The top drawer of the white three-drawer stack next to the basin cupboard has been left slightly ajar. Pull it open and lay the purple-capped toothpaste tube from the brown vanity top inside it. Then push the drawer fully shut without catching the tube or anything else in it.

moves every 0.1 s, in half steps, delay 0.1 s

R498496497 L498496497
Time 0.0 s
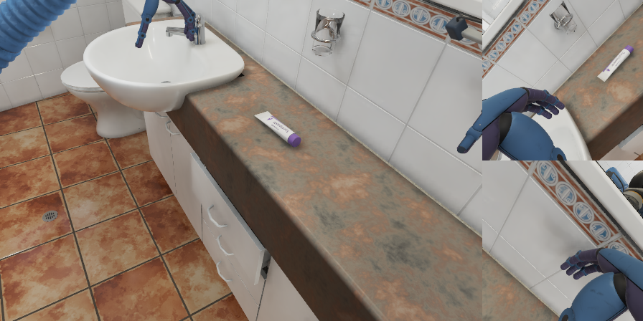C542 R607575359500600500585500552116t515473639i523611642m506611642r489611637e589563228 L458588460500600500415500448116t515527639i523389642m506389642r489389637e342605420

L499504491501500497500t500497501i500504500m500504500r500504500
L499516484504500495500t500494502i500507500m500507500r500507500
L502538473506500491500t500491502i500510500m500510500r500510500
L503556463509500488500t500490501i500510500m500510500r500510500
L503574451510500482500t500492503i500510500m500510500r500510500
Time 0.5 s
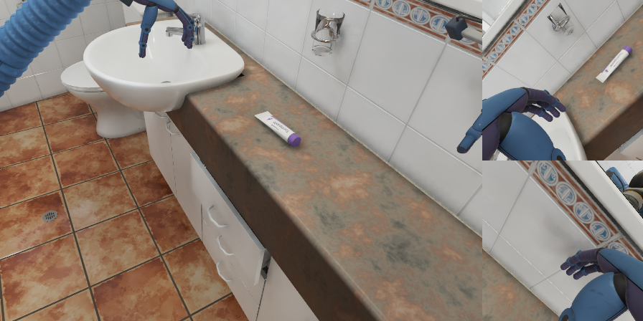C542 R607575359500600500585500552116t515473639i523611642m506611642r489611637e589563228 L459594457505600503415506448105t515518641i523399642m506398642r489398637e344616419

L503582444512500478500t500491501i500510500m500510500r500510500
R500496496 L504590441514500477500t500489500i500511500m500511500r500511500
L503592440515500479500t500495498i500511500m500511500r500511500
L504594441513500480500t500497499i500510500m500511500r500510500
L503594444512500478500t500496500i500510500m500510500r500510500
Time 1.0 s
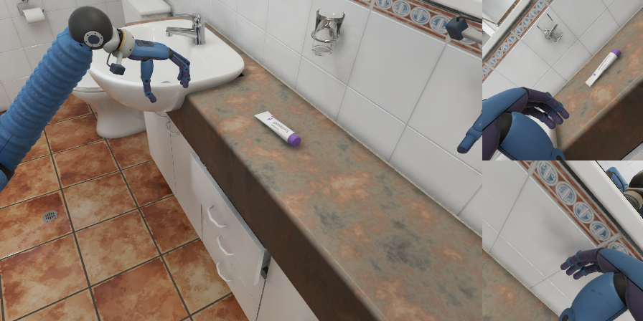C542 R607575359500600500585500552116t515473639i523611642m506611642r489611637e589563228 L461618443524596516418529450075t515506642i523416642m506416642r490415637e348658403

L504596446512500478500t500492498i500510500m500510500r500510500
L504596446514500477500t500492500i500511500m500510500r500511500
L506598445514502477500t500493501i500511500m500511500r500511500
L507598446514502477500t500492501i500505500m500505500r500505500
L506598449514500477500t500490501i500504500m500505500r500504500
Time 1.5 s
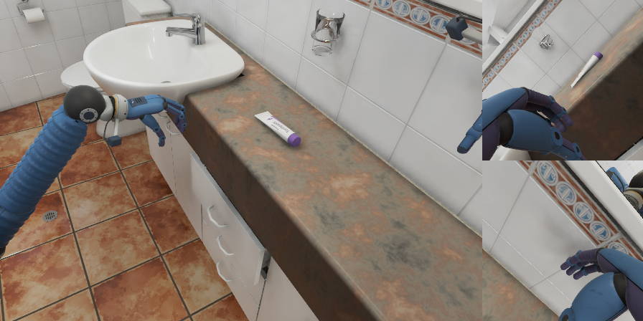C542 R607575359500600500585500552116t515473639i523611642m506611642r489611637e589563228 L464644430544586527427551455049t515497643i523433642m506433642r490432637e347692368

L507600451512500478500t500490501
L508602453512500478500t500489501i500502500r500502500
L508602455514500477500t500496500i500503499m500502499
L509604457514500477500t500488501i499508498m500504499
L510604459514500477500t500499500i500500501m500499500e457490385
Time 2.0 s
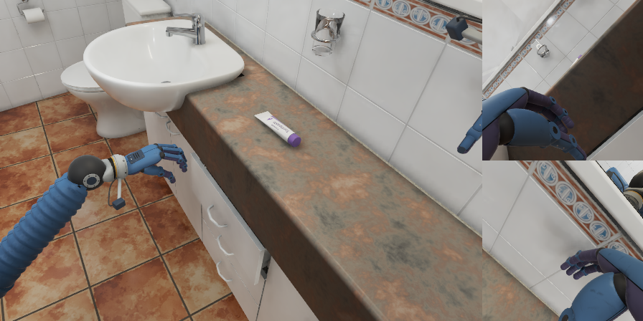C542 R607575359500600500585500552116t515473639i523611642m506611642r489611637e589563228 L467670418560571537439570463031t515484644i523437642m506437642r490435637e344707323

L512604462514500477500t500497500i500499500m500499500e437470429
L517604466513500475500t500503500i501496501m500498501e407444494
L522596475514500477500i500498500e393424566
L525588487512500481500
L530578495510500482500t500500499e451444622
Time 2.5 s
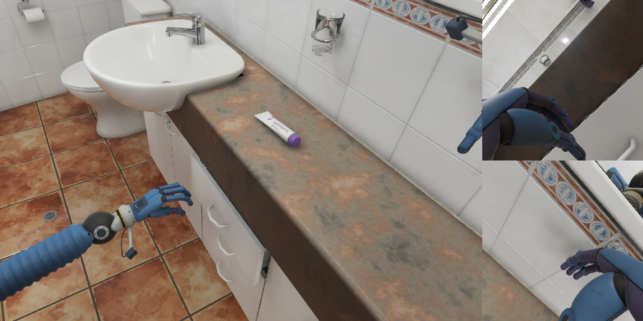C542 R607575359500600500585500552116t515473639i523611642m506611642r489611637e589563229 L472696411572553545455585473030t515481645i523436642m506436642r490435637e324697311

L537570503510500482500e494472607
L540558508511502484500e522496588
L536540513509502488500e530506564
L526524512505500492500e527508540
L513506506e515504521
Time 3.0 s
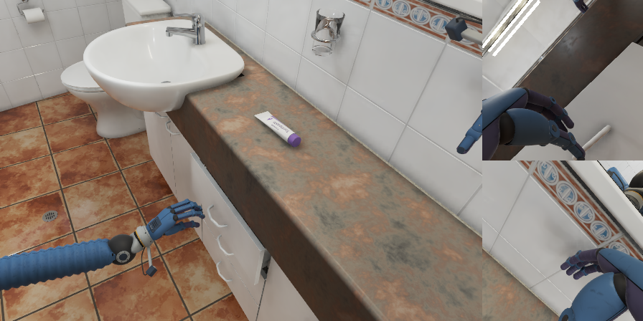C542 R607576359500600500585500552116t515473639i523611642m506611642r489611637e589563228 L482712413579538548467592480028t515480644i523436642m506436642r490435637e321690336

R498496497 Le507502507
L499498498500500500500
hold
hold
hold
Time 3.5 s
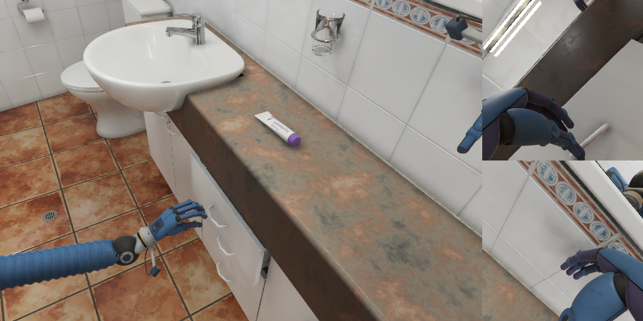C542 R607575359500600500585500552116t515473639i523611642m506611642r489611637e589563228 L483713414579537549468593480028t515480644i523436642m506436642r490435637e323690339

hold
L499494498
L498492497
hold
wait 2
L510500505
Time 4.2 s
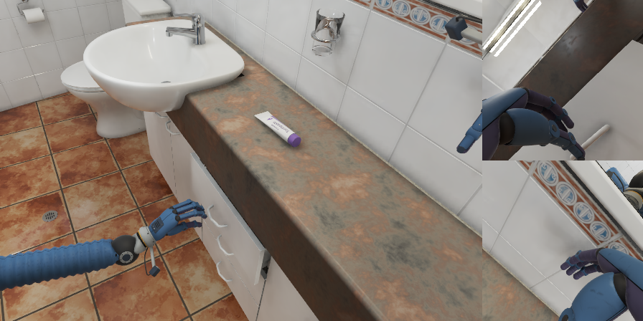C542 R607575359500600500585500552116t515473639i523611642m506611642r489611637e589563228 L483713414579538549468593480028t515480644i523436642m506436642r490435637e323690338

L522506512t499498500i500501500m500502500r500502500
L531512516t499495500i500505500m500505500r500505500
L533514519t500495500m500505500r500505500
R500496496 L529512517t500495500i500505500m500506500r500505500
L523508514t500495500i500505500m500506500r500505500
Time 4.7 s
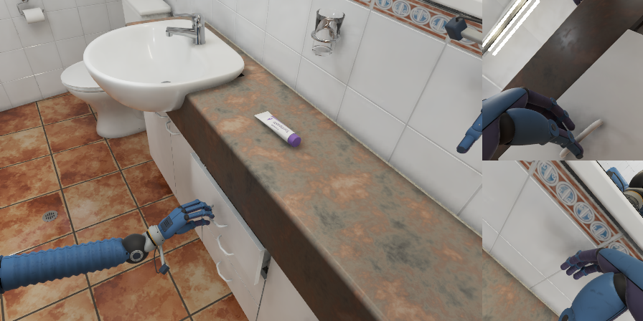C542 R607575359500600500585500552116t515473639i523611642m506611642r489611637e589563229 L489716418579537549468593480019t515475644i523441642m506441642r490440637e329694341

L513502506t500496500i500505500m500506500r500505500
Lt500501500i500505500m500506500r500505500
Li500505500m500506500r500505500
R499496498 Li500505500m500503499r500505500
Li500505500m500500499r500505500
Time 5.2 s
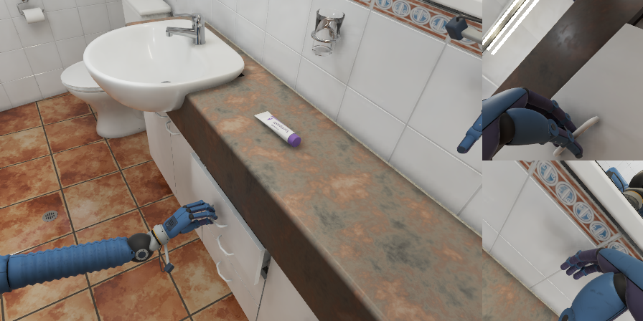C542 R607575359500600500585500552116t515473639i523611642m506611642r489611637e589562228 L492717419579537549468593480010t514475644i523449642m506450643r490448638e332695343

Li500505500r500500499
Lt501494500i499503498m500503498r500502499
R500496496 Lt502481499i498508495m500507497r500503498
Lt502476499i497510494m500508497
L490496492t502476498i498511494r500504498
L477496486t502474498i497513494m499509496
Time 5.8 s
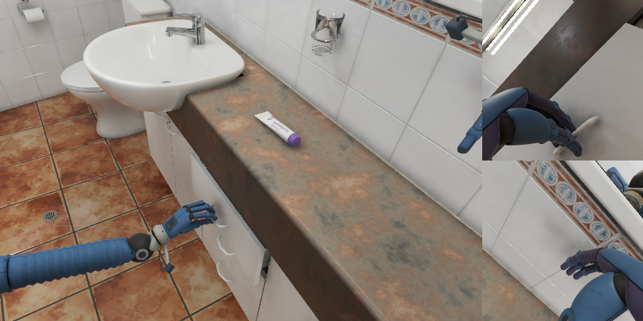C542 R607575359500600500585500552116t515473639i523611642m506611642r489611637e589562228 L491717419579538549468593480006t514472645i522451642m506450642r489448638e332695343

L462494477t503472496i497515492m499510494r501505498
R498496497 L449494468t503470496i496516492m499511494r501506498
L436494462
L428494455i497516492
L424496453e433448483
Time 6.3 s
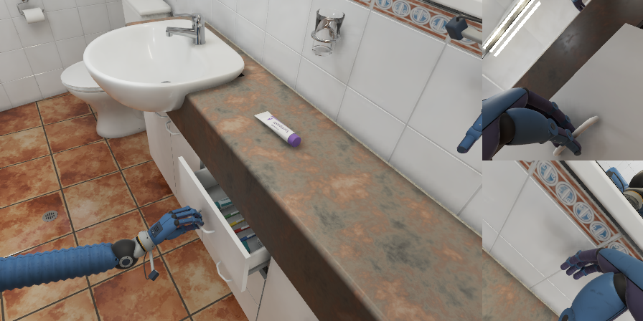C542 R607575359500600500585500552116t515473639i523611642m506611642r489611637e589562228 L478717411579538549468593481005t514471645i521451642m505450643r490448638e319688337

L422496454e434444484
L424496453e438446480
L428496455t502478498i498512494m500508496r500504498e445450475
L435496460t501493500i500504498m500503499r500501499e452454480
L447494467t500501500i500499500m500499500r500499500e463462483
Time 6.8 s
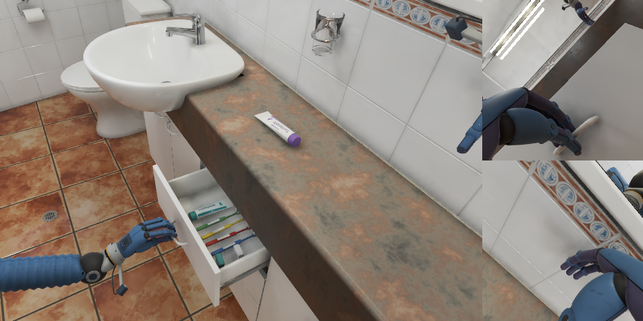C542 R607575359500600500585500552116t515473639i523611642m506611642r489611637e589562228 L459717399579538549468593481006t514472645i522451642m506450643r490448638e303674331

L460496478e474472488
L473496484t499500500r500499500e484482493
L486498490t500501500i499500499m500500499r500498500e493492497
Lt500503500i499499499m500499499r500497500e499500498
L499498498t501507500i500493499m500492499r500492500
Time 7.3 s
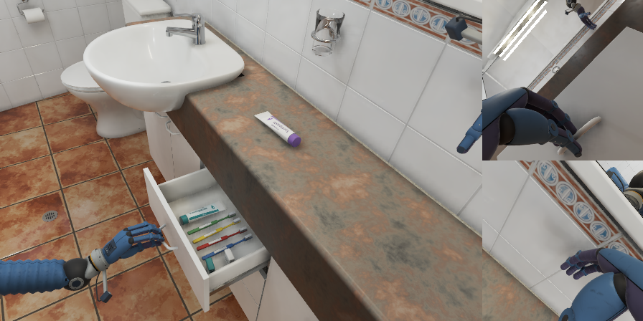C542 R607575359500600500585500552116t515473639i523611642m506611642r489611637e589562229 L453717396579537549468593480012t514474645i522447642m506446643r490446638e299669329

Lt501510500i501487499m500490498r500490500
Lt501510499i501487499m500488499r500490500
L501496497t500505499i501494500m500494500
L498494497500502500500t500502500m500497501r500497500
L491486496500506500500t500505500i500497501m500496501r500495500
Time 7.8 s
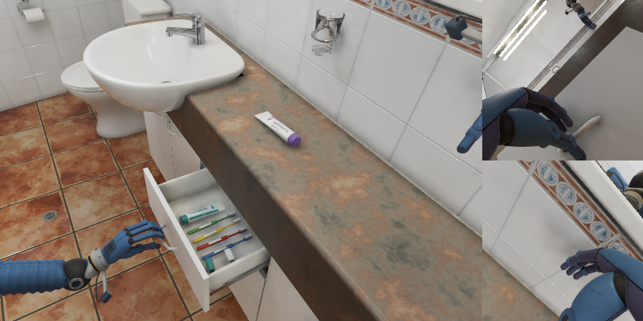C542 R607575359500600500585500552116t515473639i523611642m506611642r489611637e589563228 L453717396579538548468593480035t515483644i523434642m506433642r490433638e299669329

L482474494500510500500t500509499i500493500m500493500r500492500
L477448498499514503500t500510499i500490500m500490500r500490500
L480424503497514507500t500508499i500492500r500492500
L498404508495510510500t500504499m500496500
L514394515494506513500t500501500
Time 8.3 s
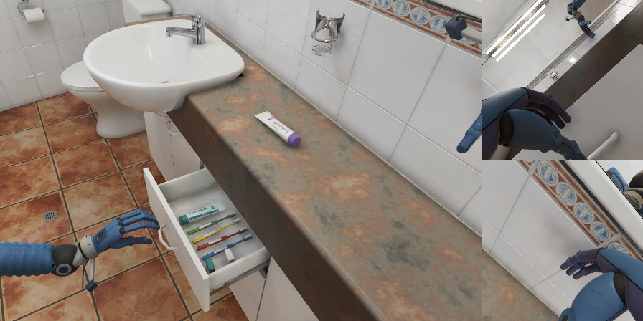C542 R607575359500600500585500552116t515473639i523611642m506611642r489611637e589563228 L449703396582543539462590482057t515495643i523423642m506423642r490421638e291653338

L528390523492504514500
L537394526491504515500t500501500
L543406528491504515500
L543416528491502512500
L545420526491502512500e590646444
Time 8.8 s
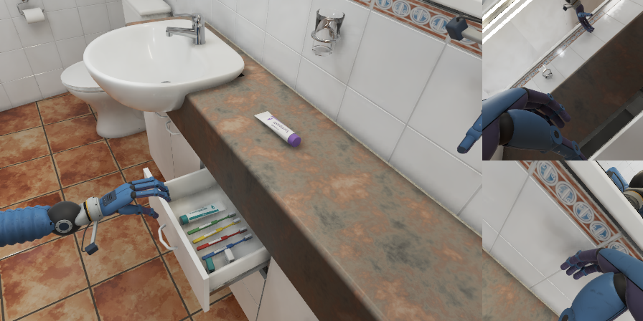C542 R607575359500600500585500552116t515473639i523611642m506611642r489611637e589563228 L458681402577556532449583477058t515495643i523422642m506422642r490421638e292657334

R500496496 L546422525492502514500e607636479
L550420528491502515500
L555418532489502516500
L559416531490500518500
L564412531489498521500
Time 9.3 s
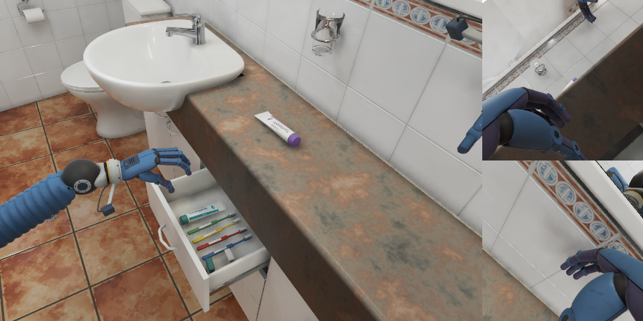C542 R607575359500600500585500552116t515473639i523611642m506611642r489611637e589563229 L472659410567570524437572470058t515495643i523422642m506422642r490421638e324691340

L566410527489498521500
L569408528489498521500
L571414527490496522500
L570426525490496522500
L569436523489496521500
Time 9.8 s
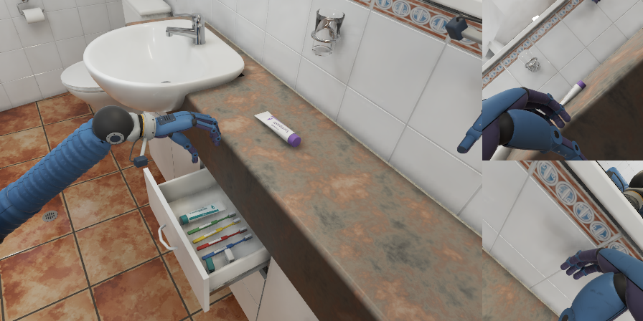C542 R607575359500600500585500552116t515473639i523611642m506611642r489611637e589562228 L490639418552584518425554461058t515495643i523422642m506422642r490421638e350682383

L567446524490498518500
L567454524490498518500
L565462525492498517500
L568466526492496517500e588442570
L571472527492496517500e599454557
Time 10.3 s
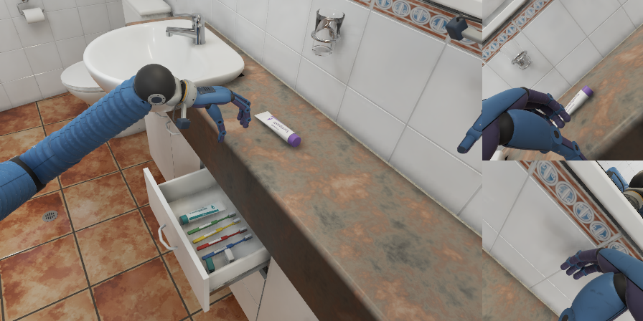C542 R607575359500600500585500552116t515473639i523611642m506611642r489611637e589562228 L507629425536593511419536454058t515495643i523422642m506422642r490421638e371662410

L573474527492498517500e616476539
L577476530490498518500e627484527
L583480531488496519500e630478523
L584482533491496520500e621470521
L580484530493498519500
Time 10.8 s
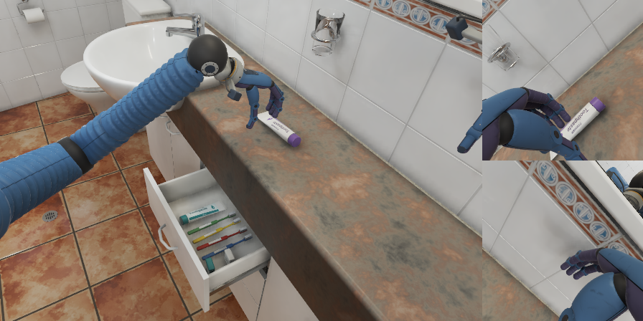C542 R607575359500600500585500552116t515473639i523611642m506611642r489611637e589562228 L525625433520598503416519449058t515495643i523422642m506422642r490421638e396656418

L565484525492498514500
L546486516496498509500
L524492509499498506500
R496496498 L509494504
L502496499
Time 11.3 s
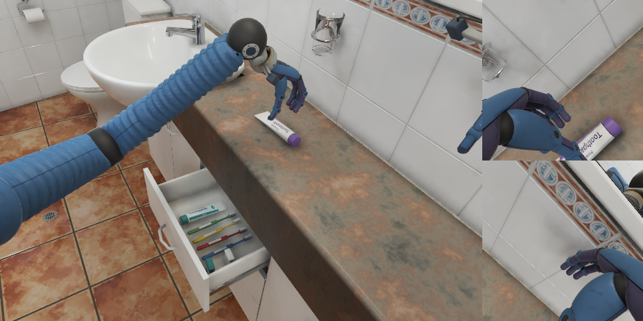C542 R607575359500600500585500552116t515473639i523611642m506611642r489611637e589562228 L537623439509600498415507447058t515495643i523422642m506422642r490421638e417649420

hold
hold
L499512498
R500496496 L499528498t500499500i500501500m500502500r500502500
L501542497t500495500i500505500m500505500r500506500
L502548499t500492501i500508500m500508500r500509500
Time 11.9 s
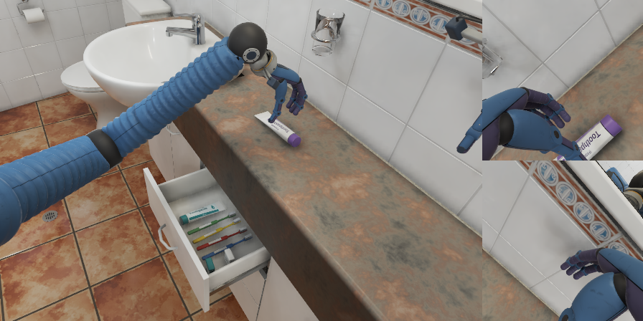C542 R607575359500600500585500552116t515473639i523611642m506611642r489611637e589562228 L538627439510600498415507447057t515495643i523423642m506423642r490422638e415652419

L502544499t500490501i500510500m500510500r500510500
L499534498t500489500i500510500m500511500r500510500
L499516498t500489500i500511500m500510500r500506500
Lt500497500i500501499m500500499r500505500
Lt500491501i499503498m500502498r500502499
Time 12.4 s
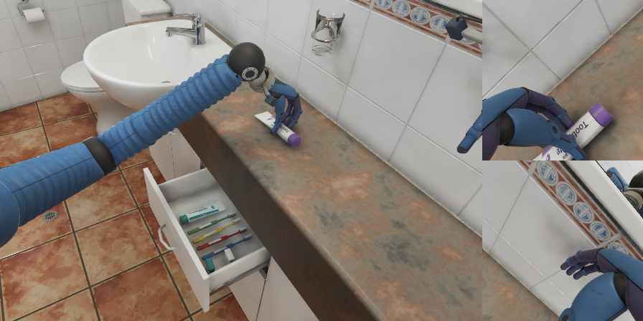C542 R607575358500600500585500552116t515473639i523611642m506611642r489611637e589562228 L538636439510600498415507447033t515483644i523435643m506435643r490436638e413655418

Lt501483501i499507497m500505497r500503499
Lt501481501i499508498
Lt501481500i499509497m500507498
Lt500481500
hold
L498498497i499509498
L493488493
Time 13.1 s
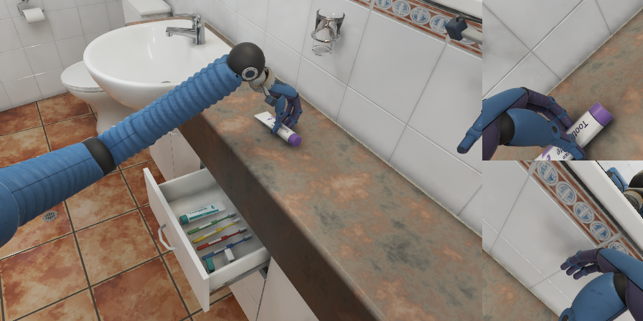C542 R607575359500600500585500552116t515473639i523611642m506611642r489611637e589562228 L538636439510600498415507447032t515482645i523436641m506435642r490436638e412655418

L484474486
L468458471506500501500
L449450456509498504500
L433456441514496508500
L422466431517496508500
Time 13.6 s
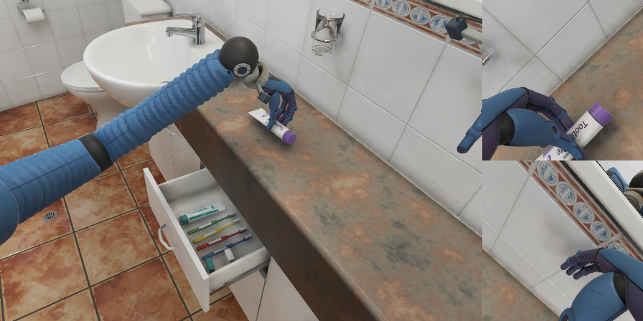C542 R607575359500600500585500552116t515473639i523611642m506611642r489611637e589562228 L530629433508600503416508447032t515482645i523435642m506435642r490436638e407652420

R499498498 L414478429520496509500
L410488431519498507500
L410500434517500508500
L408512439516500507500
L413534451515502505500
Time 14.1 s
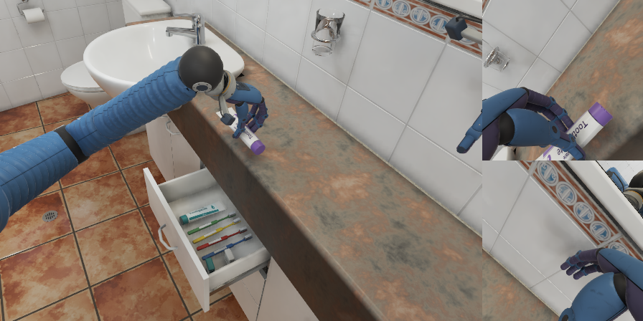C542 R607575359500600500585500552116t515473639i523611642m506611642r489611637e589562228 L507626416501598520416512447032t515482645i523435642m506435642r490436638e388648421

L420552462511504503500
L435558479507506503500e378470486
L450556491503508501500
L458554498500508500500
L463552502497510499500
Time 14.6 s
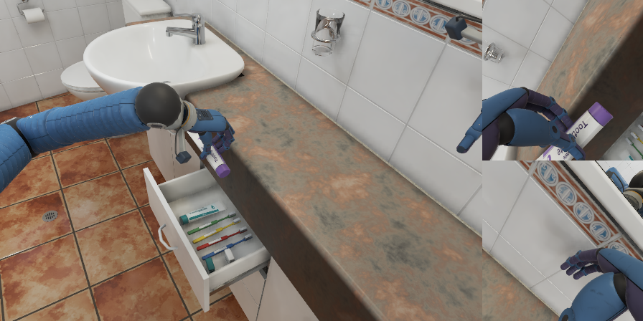C542 R607575359500600500585500552116t515473639i523611642m506611642r489611637e589562228 L489640410502596528413515452032t515482645i523435642m506435642r490437638e358642416

L469546507497510499500e431516465
R501496497 L472546508496510498500e448560447
L470550509496510498500e461594430
L463560520492514498500e464620407
L456574532486520497500e449604400
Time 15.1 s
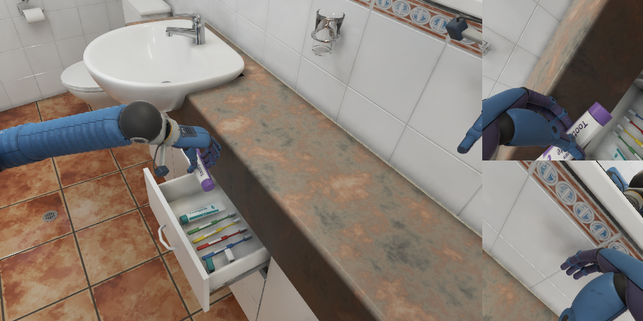C542 R607575359500600500585500552116t515473639i523611642m506611642r489611637e589562228 L481655413506597524409515460031t515482645i523435642m506435642r490437638e343658400

L452580539480524498500e439556418
L453574546479524501500
L457564545478522502500
L466554540479518504500
L475538532483514503500
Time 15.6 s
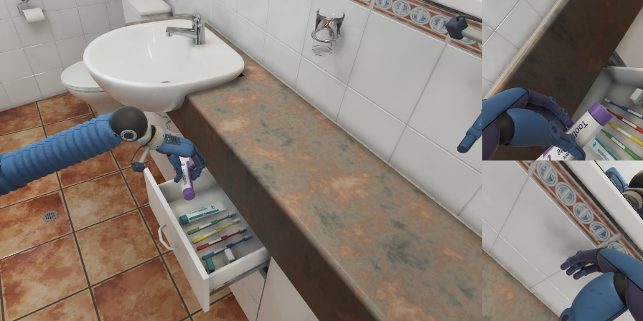C542 R607575359500600500585500552116t515473639i523611642m506611642r489611637e589563228 L470675423509599503403510478031t515482645i523435642m506435642r490437638e331665386

L484524519489510502500
L489510509
hold
hold
hold
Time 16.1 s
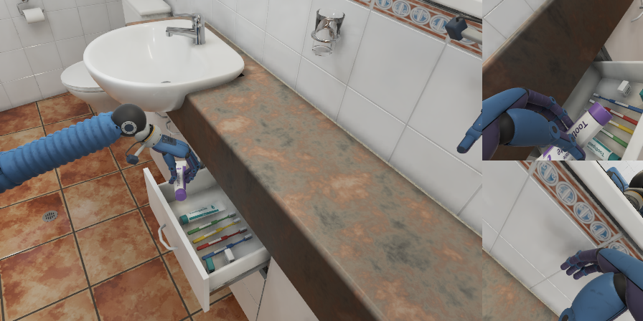C542 R607575359500600500585500552116t515473639i523611642m506611642r489611637e589562228 L467680426508600496402507483031t515482645i523435642m506435642r490437638e330664386

hold
L501494497500502500500
L502496499
L501504502500506500500
L502512503501512502500
L504520507503520501500
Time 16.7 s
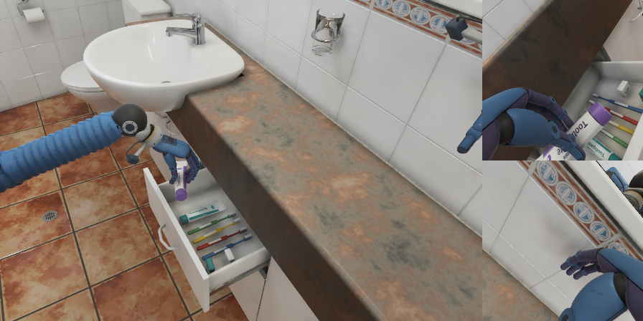C542 R607575359500600500585500552116t515473639i523611642m506611642r489611637e589563228 L467681427508600496401507486031t515482645i523435642m506435642r490437638e330663387

L506528510503528501500
L507534512504532502500
L508536514504534502500
L508538514504536502500
L507538515504536502500
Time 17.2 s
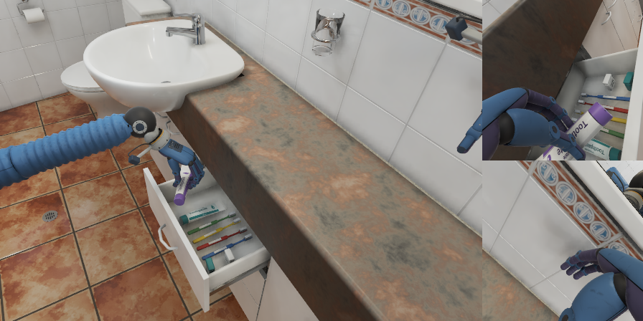C542 R607575359500600500585500552116t515473639i523611642m506611642r489611637e589562228 L469690430505600497401505510031t515482645i523435642m506435642r490437638e332660391

L508538516504536502500
L508540516503536501500
L509542518502536499500
L507542519500536500500
L505542520500536500500
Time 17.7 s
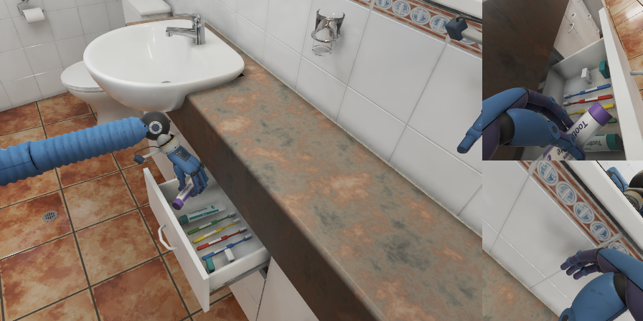C542 R607575359500600500585500552116t515473639i523611642m506611642r489611637e589562228 L471702435503600498410503543031t515482645i523435642m506435642r490437638e340659397

L501542521499536498500
L497544521497536499500
L495544522497534499500
L494540518498530501500
L492534514498526501500
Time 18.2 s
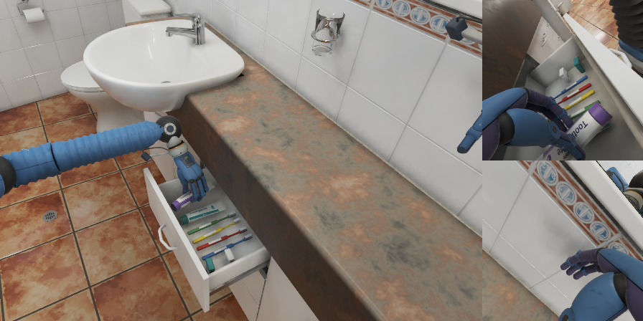C542 R607575359500600500585500552116t515473639i523611642m506611642r489611637e589562228 L471716442503600495431505572031t515482645i523435642m506435642r490437638e352662402

L491530512498520501500
L489528509498514501500
L489528509498512501500
L488528507497510502500
L490526506497510502500
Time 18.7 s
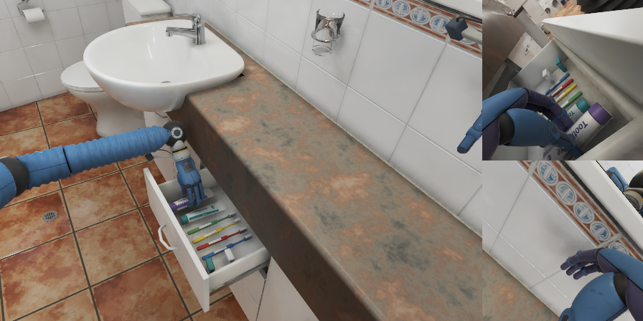C542 R607575359500600500585500552116t515473639i523611642m506611642r489611637e589562228 L469724444501600493442507581031t515482645i523435642m506435642r490437638e356664403

L490520504499508503500t500489500i500506498m500504499r500502499
L496508500t500498500i500501500m500501500r500501500
L497500499t500501500i500499500m500499500r500499500
L499498498500500500500
L499498498t500501500i500499500m500499500r500498500
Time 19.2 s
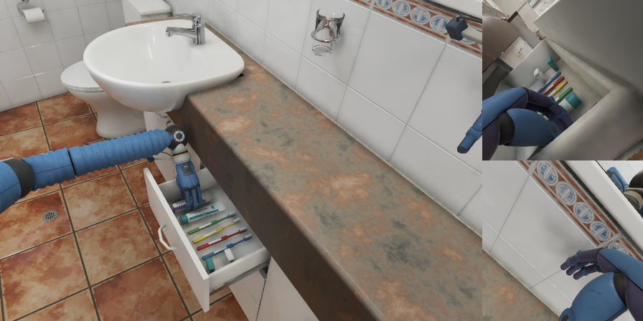C542 R607575359500600500585500552116t515473639i523611642m506611642r489611637e589562228 L467729446499600491446507584035t515483644i523434642m506433642r490436638e359665403

Lt500501500i500499500m500499500
Lt500503500i500496500m500496500r500496500
Lt500503500
Li500498500m500498500
Lr500497500
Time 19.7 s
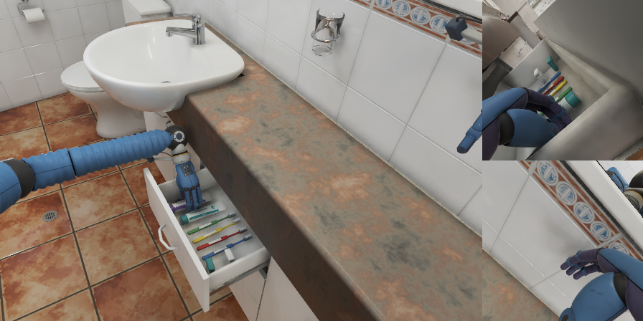C542 R607576359500600500585500552116t515473639i523611642m506611642r489611637e589562228 L467729446499600491446507584042t515487644i523430642m506429642r489432638e359665403

hold
hold
L500480496503496501500
L500462493507492500500
L502440487512486500500
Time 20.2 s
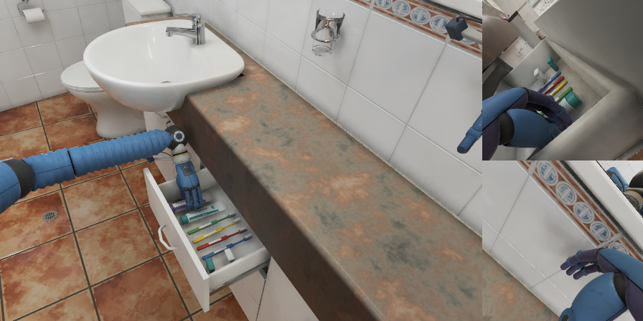C542 R607576359500600500585500552116t515473639i523611642m506611642r489611637e589562228 L467727445499600492445506583042t515487644i523430642m506429642r489429638e356664403

L503428482513480499500
L503430479510472501500
L501440476506464501500
L501446476503462501500
L502446473501462502500
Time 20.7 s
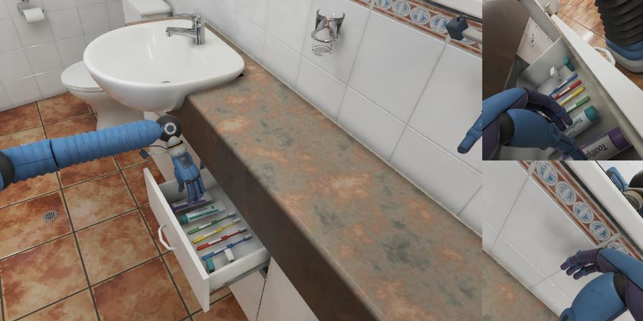C542 R607575359500600500585500552116t515473639i523611642m506611642r489611637e589562228 L468712441499600501426498568042t515487644i523430642m506429642r489429638e345657402

L499446472501462502500
L495444473502464499500
L489440471500466493500
L487436471500470486500
L478434469501474478500
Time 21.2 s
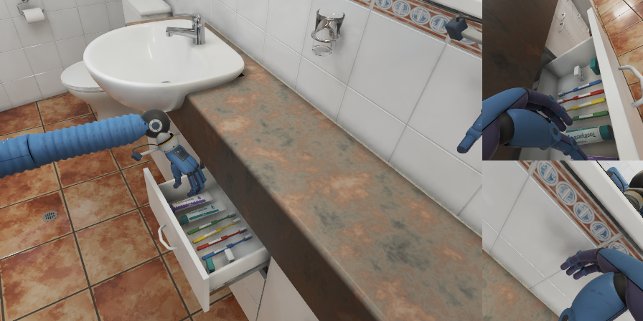C542 R607575359500600500585500552116t515473639i523611642m506611642r489611637e589562228 L467697434501600501408500540042t515487644i523430642m506429642r489429638e333654396

L469434470502474473500
L456442466501474471500
L444456462501476471500
L435472460503476470500
L430488459501476471500
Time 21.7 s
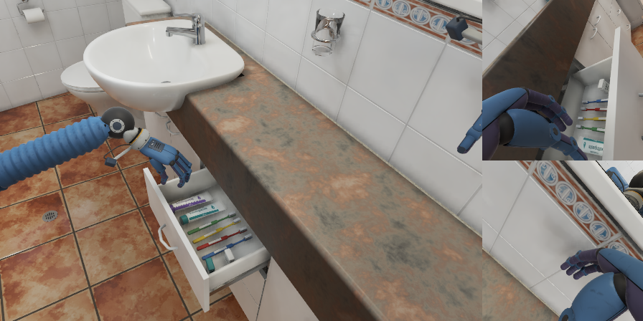C542 R607575359500600500585500552116t515473639i523611642m506611642r489611637e589563228 L459684427522597505404521520042t515487644i523430642m506429642r489429638e321666376

L428502460501476471500
L428512460502476473500
L432524462502476473500e491564327
L437536466501476471500
L448552473503474470500
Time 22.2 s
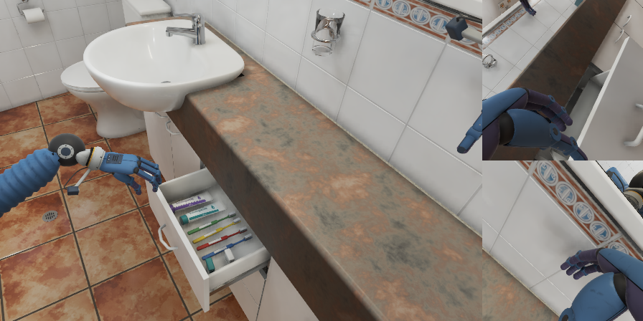C542 R607575359500600500585500552116t515473639i523611642m506611642r489611637e589563228 L440686416547587515412548497042t515487644i523430642m506429642r489429638e313686323

L461564479504474472500
L478574488502476473500e549544371
L491578494501476471500e538526401
L498578501501476471500e529516425
L505576504502476473500e536520437
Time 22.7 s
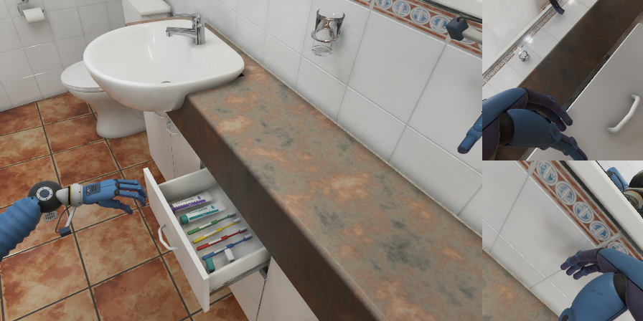C542 R607575359500600500585500552116t515473639i523611642m506611642r489611637e589563229 L434701414562573528428567482042t515487644i523430642m506429642r489429638e322695294

L514564508501476476500e556530449
L521550511501480478500e576542455
L523530511502486485500e575540470
L520514509501490490500
L509502504
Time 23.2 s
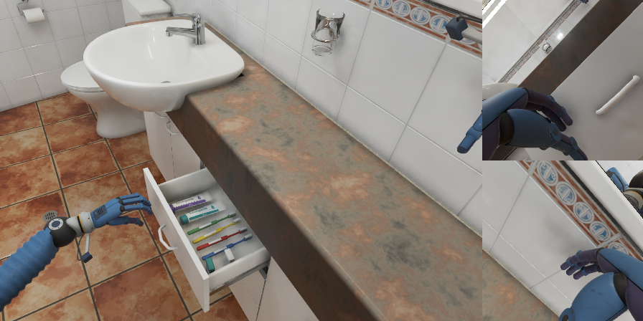C542 R607576359500600500585500552116t515473639i523611642m506611642r489611637e589562229 L439717417570558542450581471042t515487644i523430642m506429642r489429638e339704280

hold
L499498498
hold
hold
hold
L509494504502500499500e498502513
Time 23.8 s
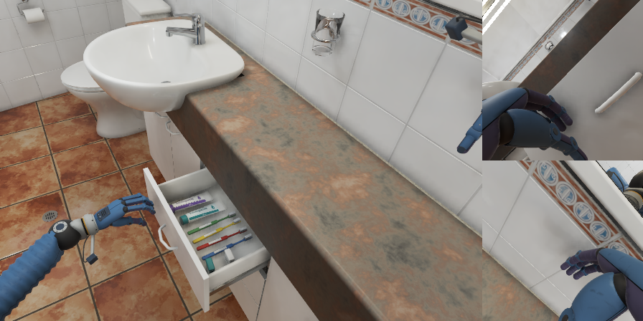C542 R607575359500600500585500552116t515473639i523611642m506611642r489611637e589562229 L439717418570558542451582470042t515487644i523430642m506429642r489429638e340705280

L521494511e494502528
L533496519e482498547
L541496524e472494562
L555496532e475496581
L567498541e494506589
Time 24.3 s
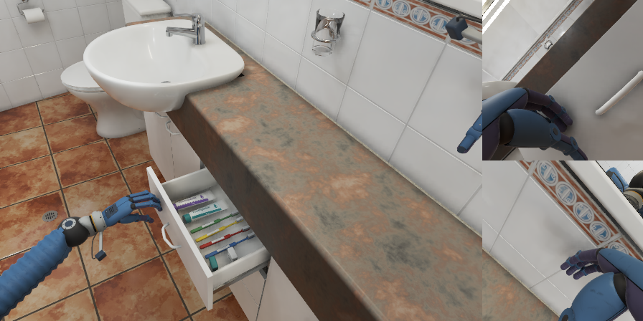C542 R607575359500600500585500552116t515473639i523611642m506611642r489611637e589562229 L447717422570557543451582470042t515487644i523430642m506431642r489429638e336704293

L578496546e517514588
L582496548m500498501e534520582
L583494547e538518585
L581494547e533512588
L575494545m500497501e529506588
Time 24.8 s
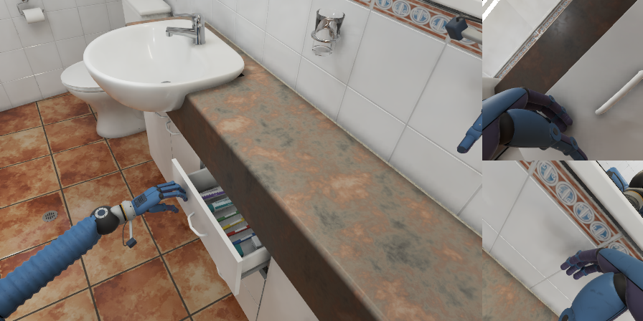C542 R607576359500600500585500552116t515473639i523611642m506611642r489611637e589563229 L465717434570557543452582470042t515487644i523430642m506431642r489429638e342708310

L569496539e528502579
L555496532e524500565
L541494524e519500549
L528494515e515500535
L521494511m500497500e511500526
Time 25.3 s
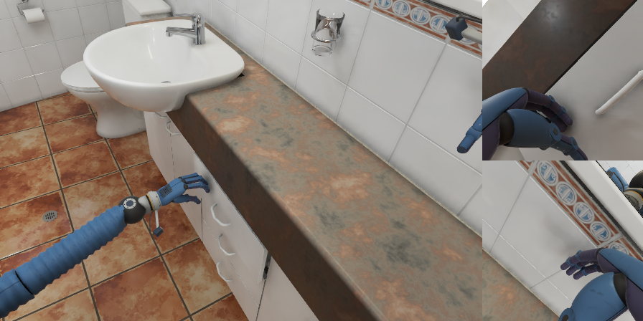C542 R607576359500600500585500552116t515473639i523611642m506611642r489611637e589563228 L482717444570557543451582470042t515487644i523430642m506430642r489429638e350709329

L514494508e510500520
R498496497 L513496506e509500518
L513496506e509500518
L513496506e509500515
Lm500502500e508500509
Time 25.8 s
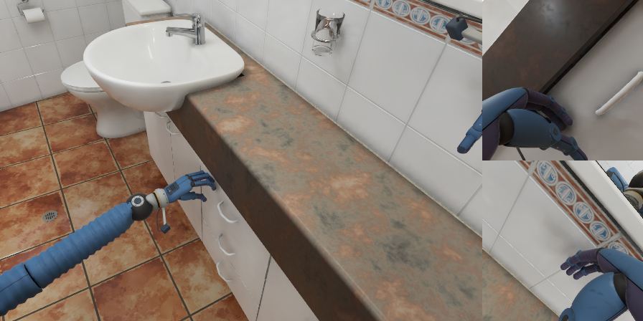C542 R607575359500600500585500552116t515473639i523611642m506611642r489611637e589562228 L486717447570557543451582470043t515487644i523430642m506428642r489429638e352709333

hold
hold
hold
L489496493e487494501
L473492484m500498501e470490490
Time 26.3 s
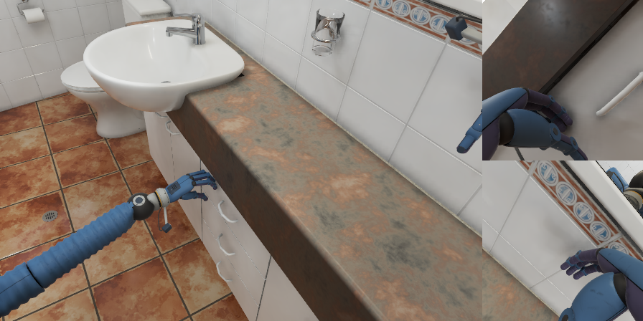C542 R607575359500600500585500552116t515473639i523611642m506611642r489611637e589562228 L487716447570557543452582471042t515487644i523430642m506431642r489429638e352709332

L451486470m500499500e454486472
L434480458e449486452
L429478454m500501500e451488441
L433480457e460490440
L447486467e472492451
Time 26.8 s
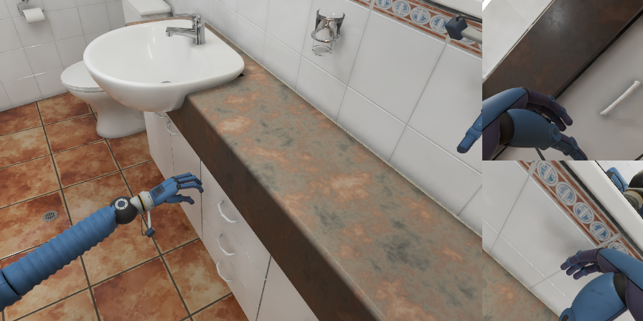C542 R607575358500600500585500552116t515473639i523611642m506611642r489611637e589563228 L472713438570557543451582470042t515487644i523430642m506430642r489429638e339705320

L466488479e484496467
L484492489e495500484
Le501500494
R500496496
hold
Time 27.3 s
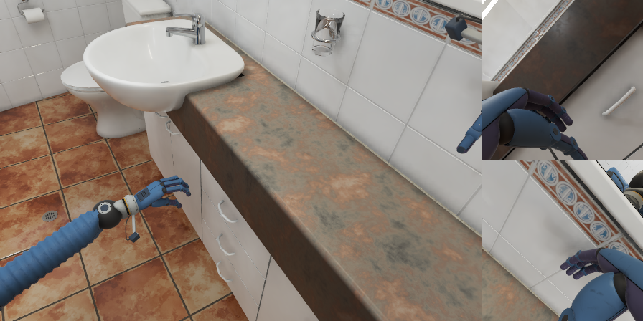C542 R607575359500600500585500552116t515473639i523611642m506611642r489611637e589562228 L466712434570557543451582470042t515487644i523430642m506430642r489429638e336704315

L499496498
hold
R499496498
R499496498
hold
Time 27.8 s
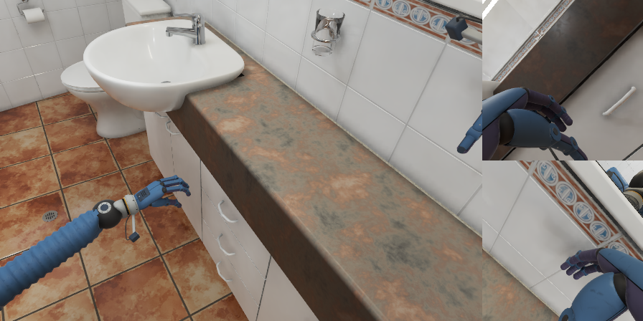C542 R607575359500600500585500552116t515473639i523611642m506611642r489611637e589562228 L466712434570557543451582470042t515487644i523430642m506430642r489429638e336704315

hold
hold
hold
hold
hold
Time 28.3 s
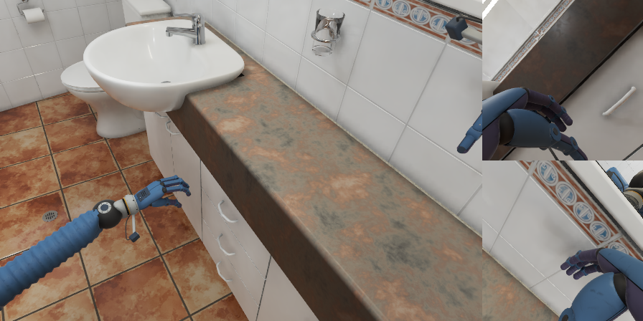C542 R607575359500600500585500552116t515473639i523611642m506611642r489611637e589562228 L466712434570557543451582470042t515487644i523430642m506430642r489429638e336704315

hold
hold
hold
hold
hold
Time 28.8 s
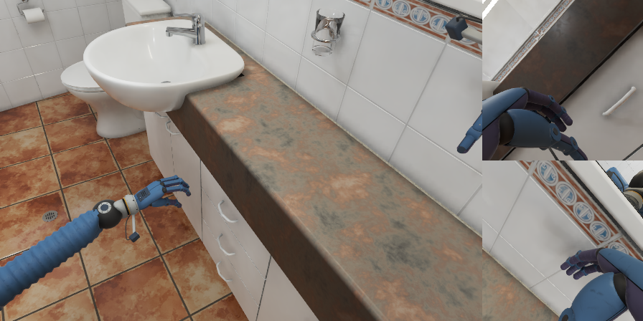C542 R607575359500600500585500552116t515473639i523611642m506611642r489611637e589562228 L466712434570557543451582470042t515487644i523430642m506430642r489429638e336704315

done
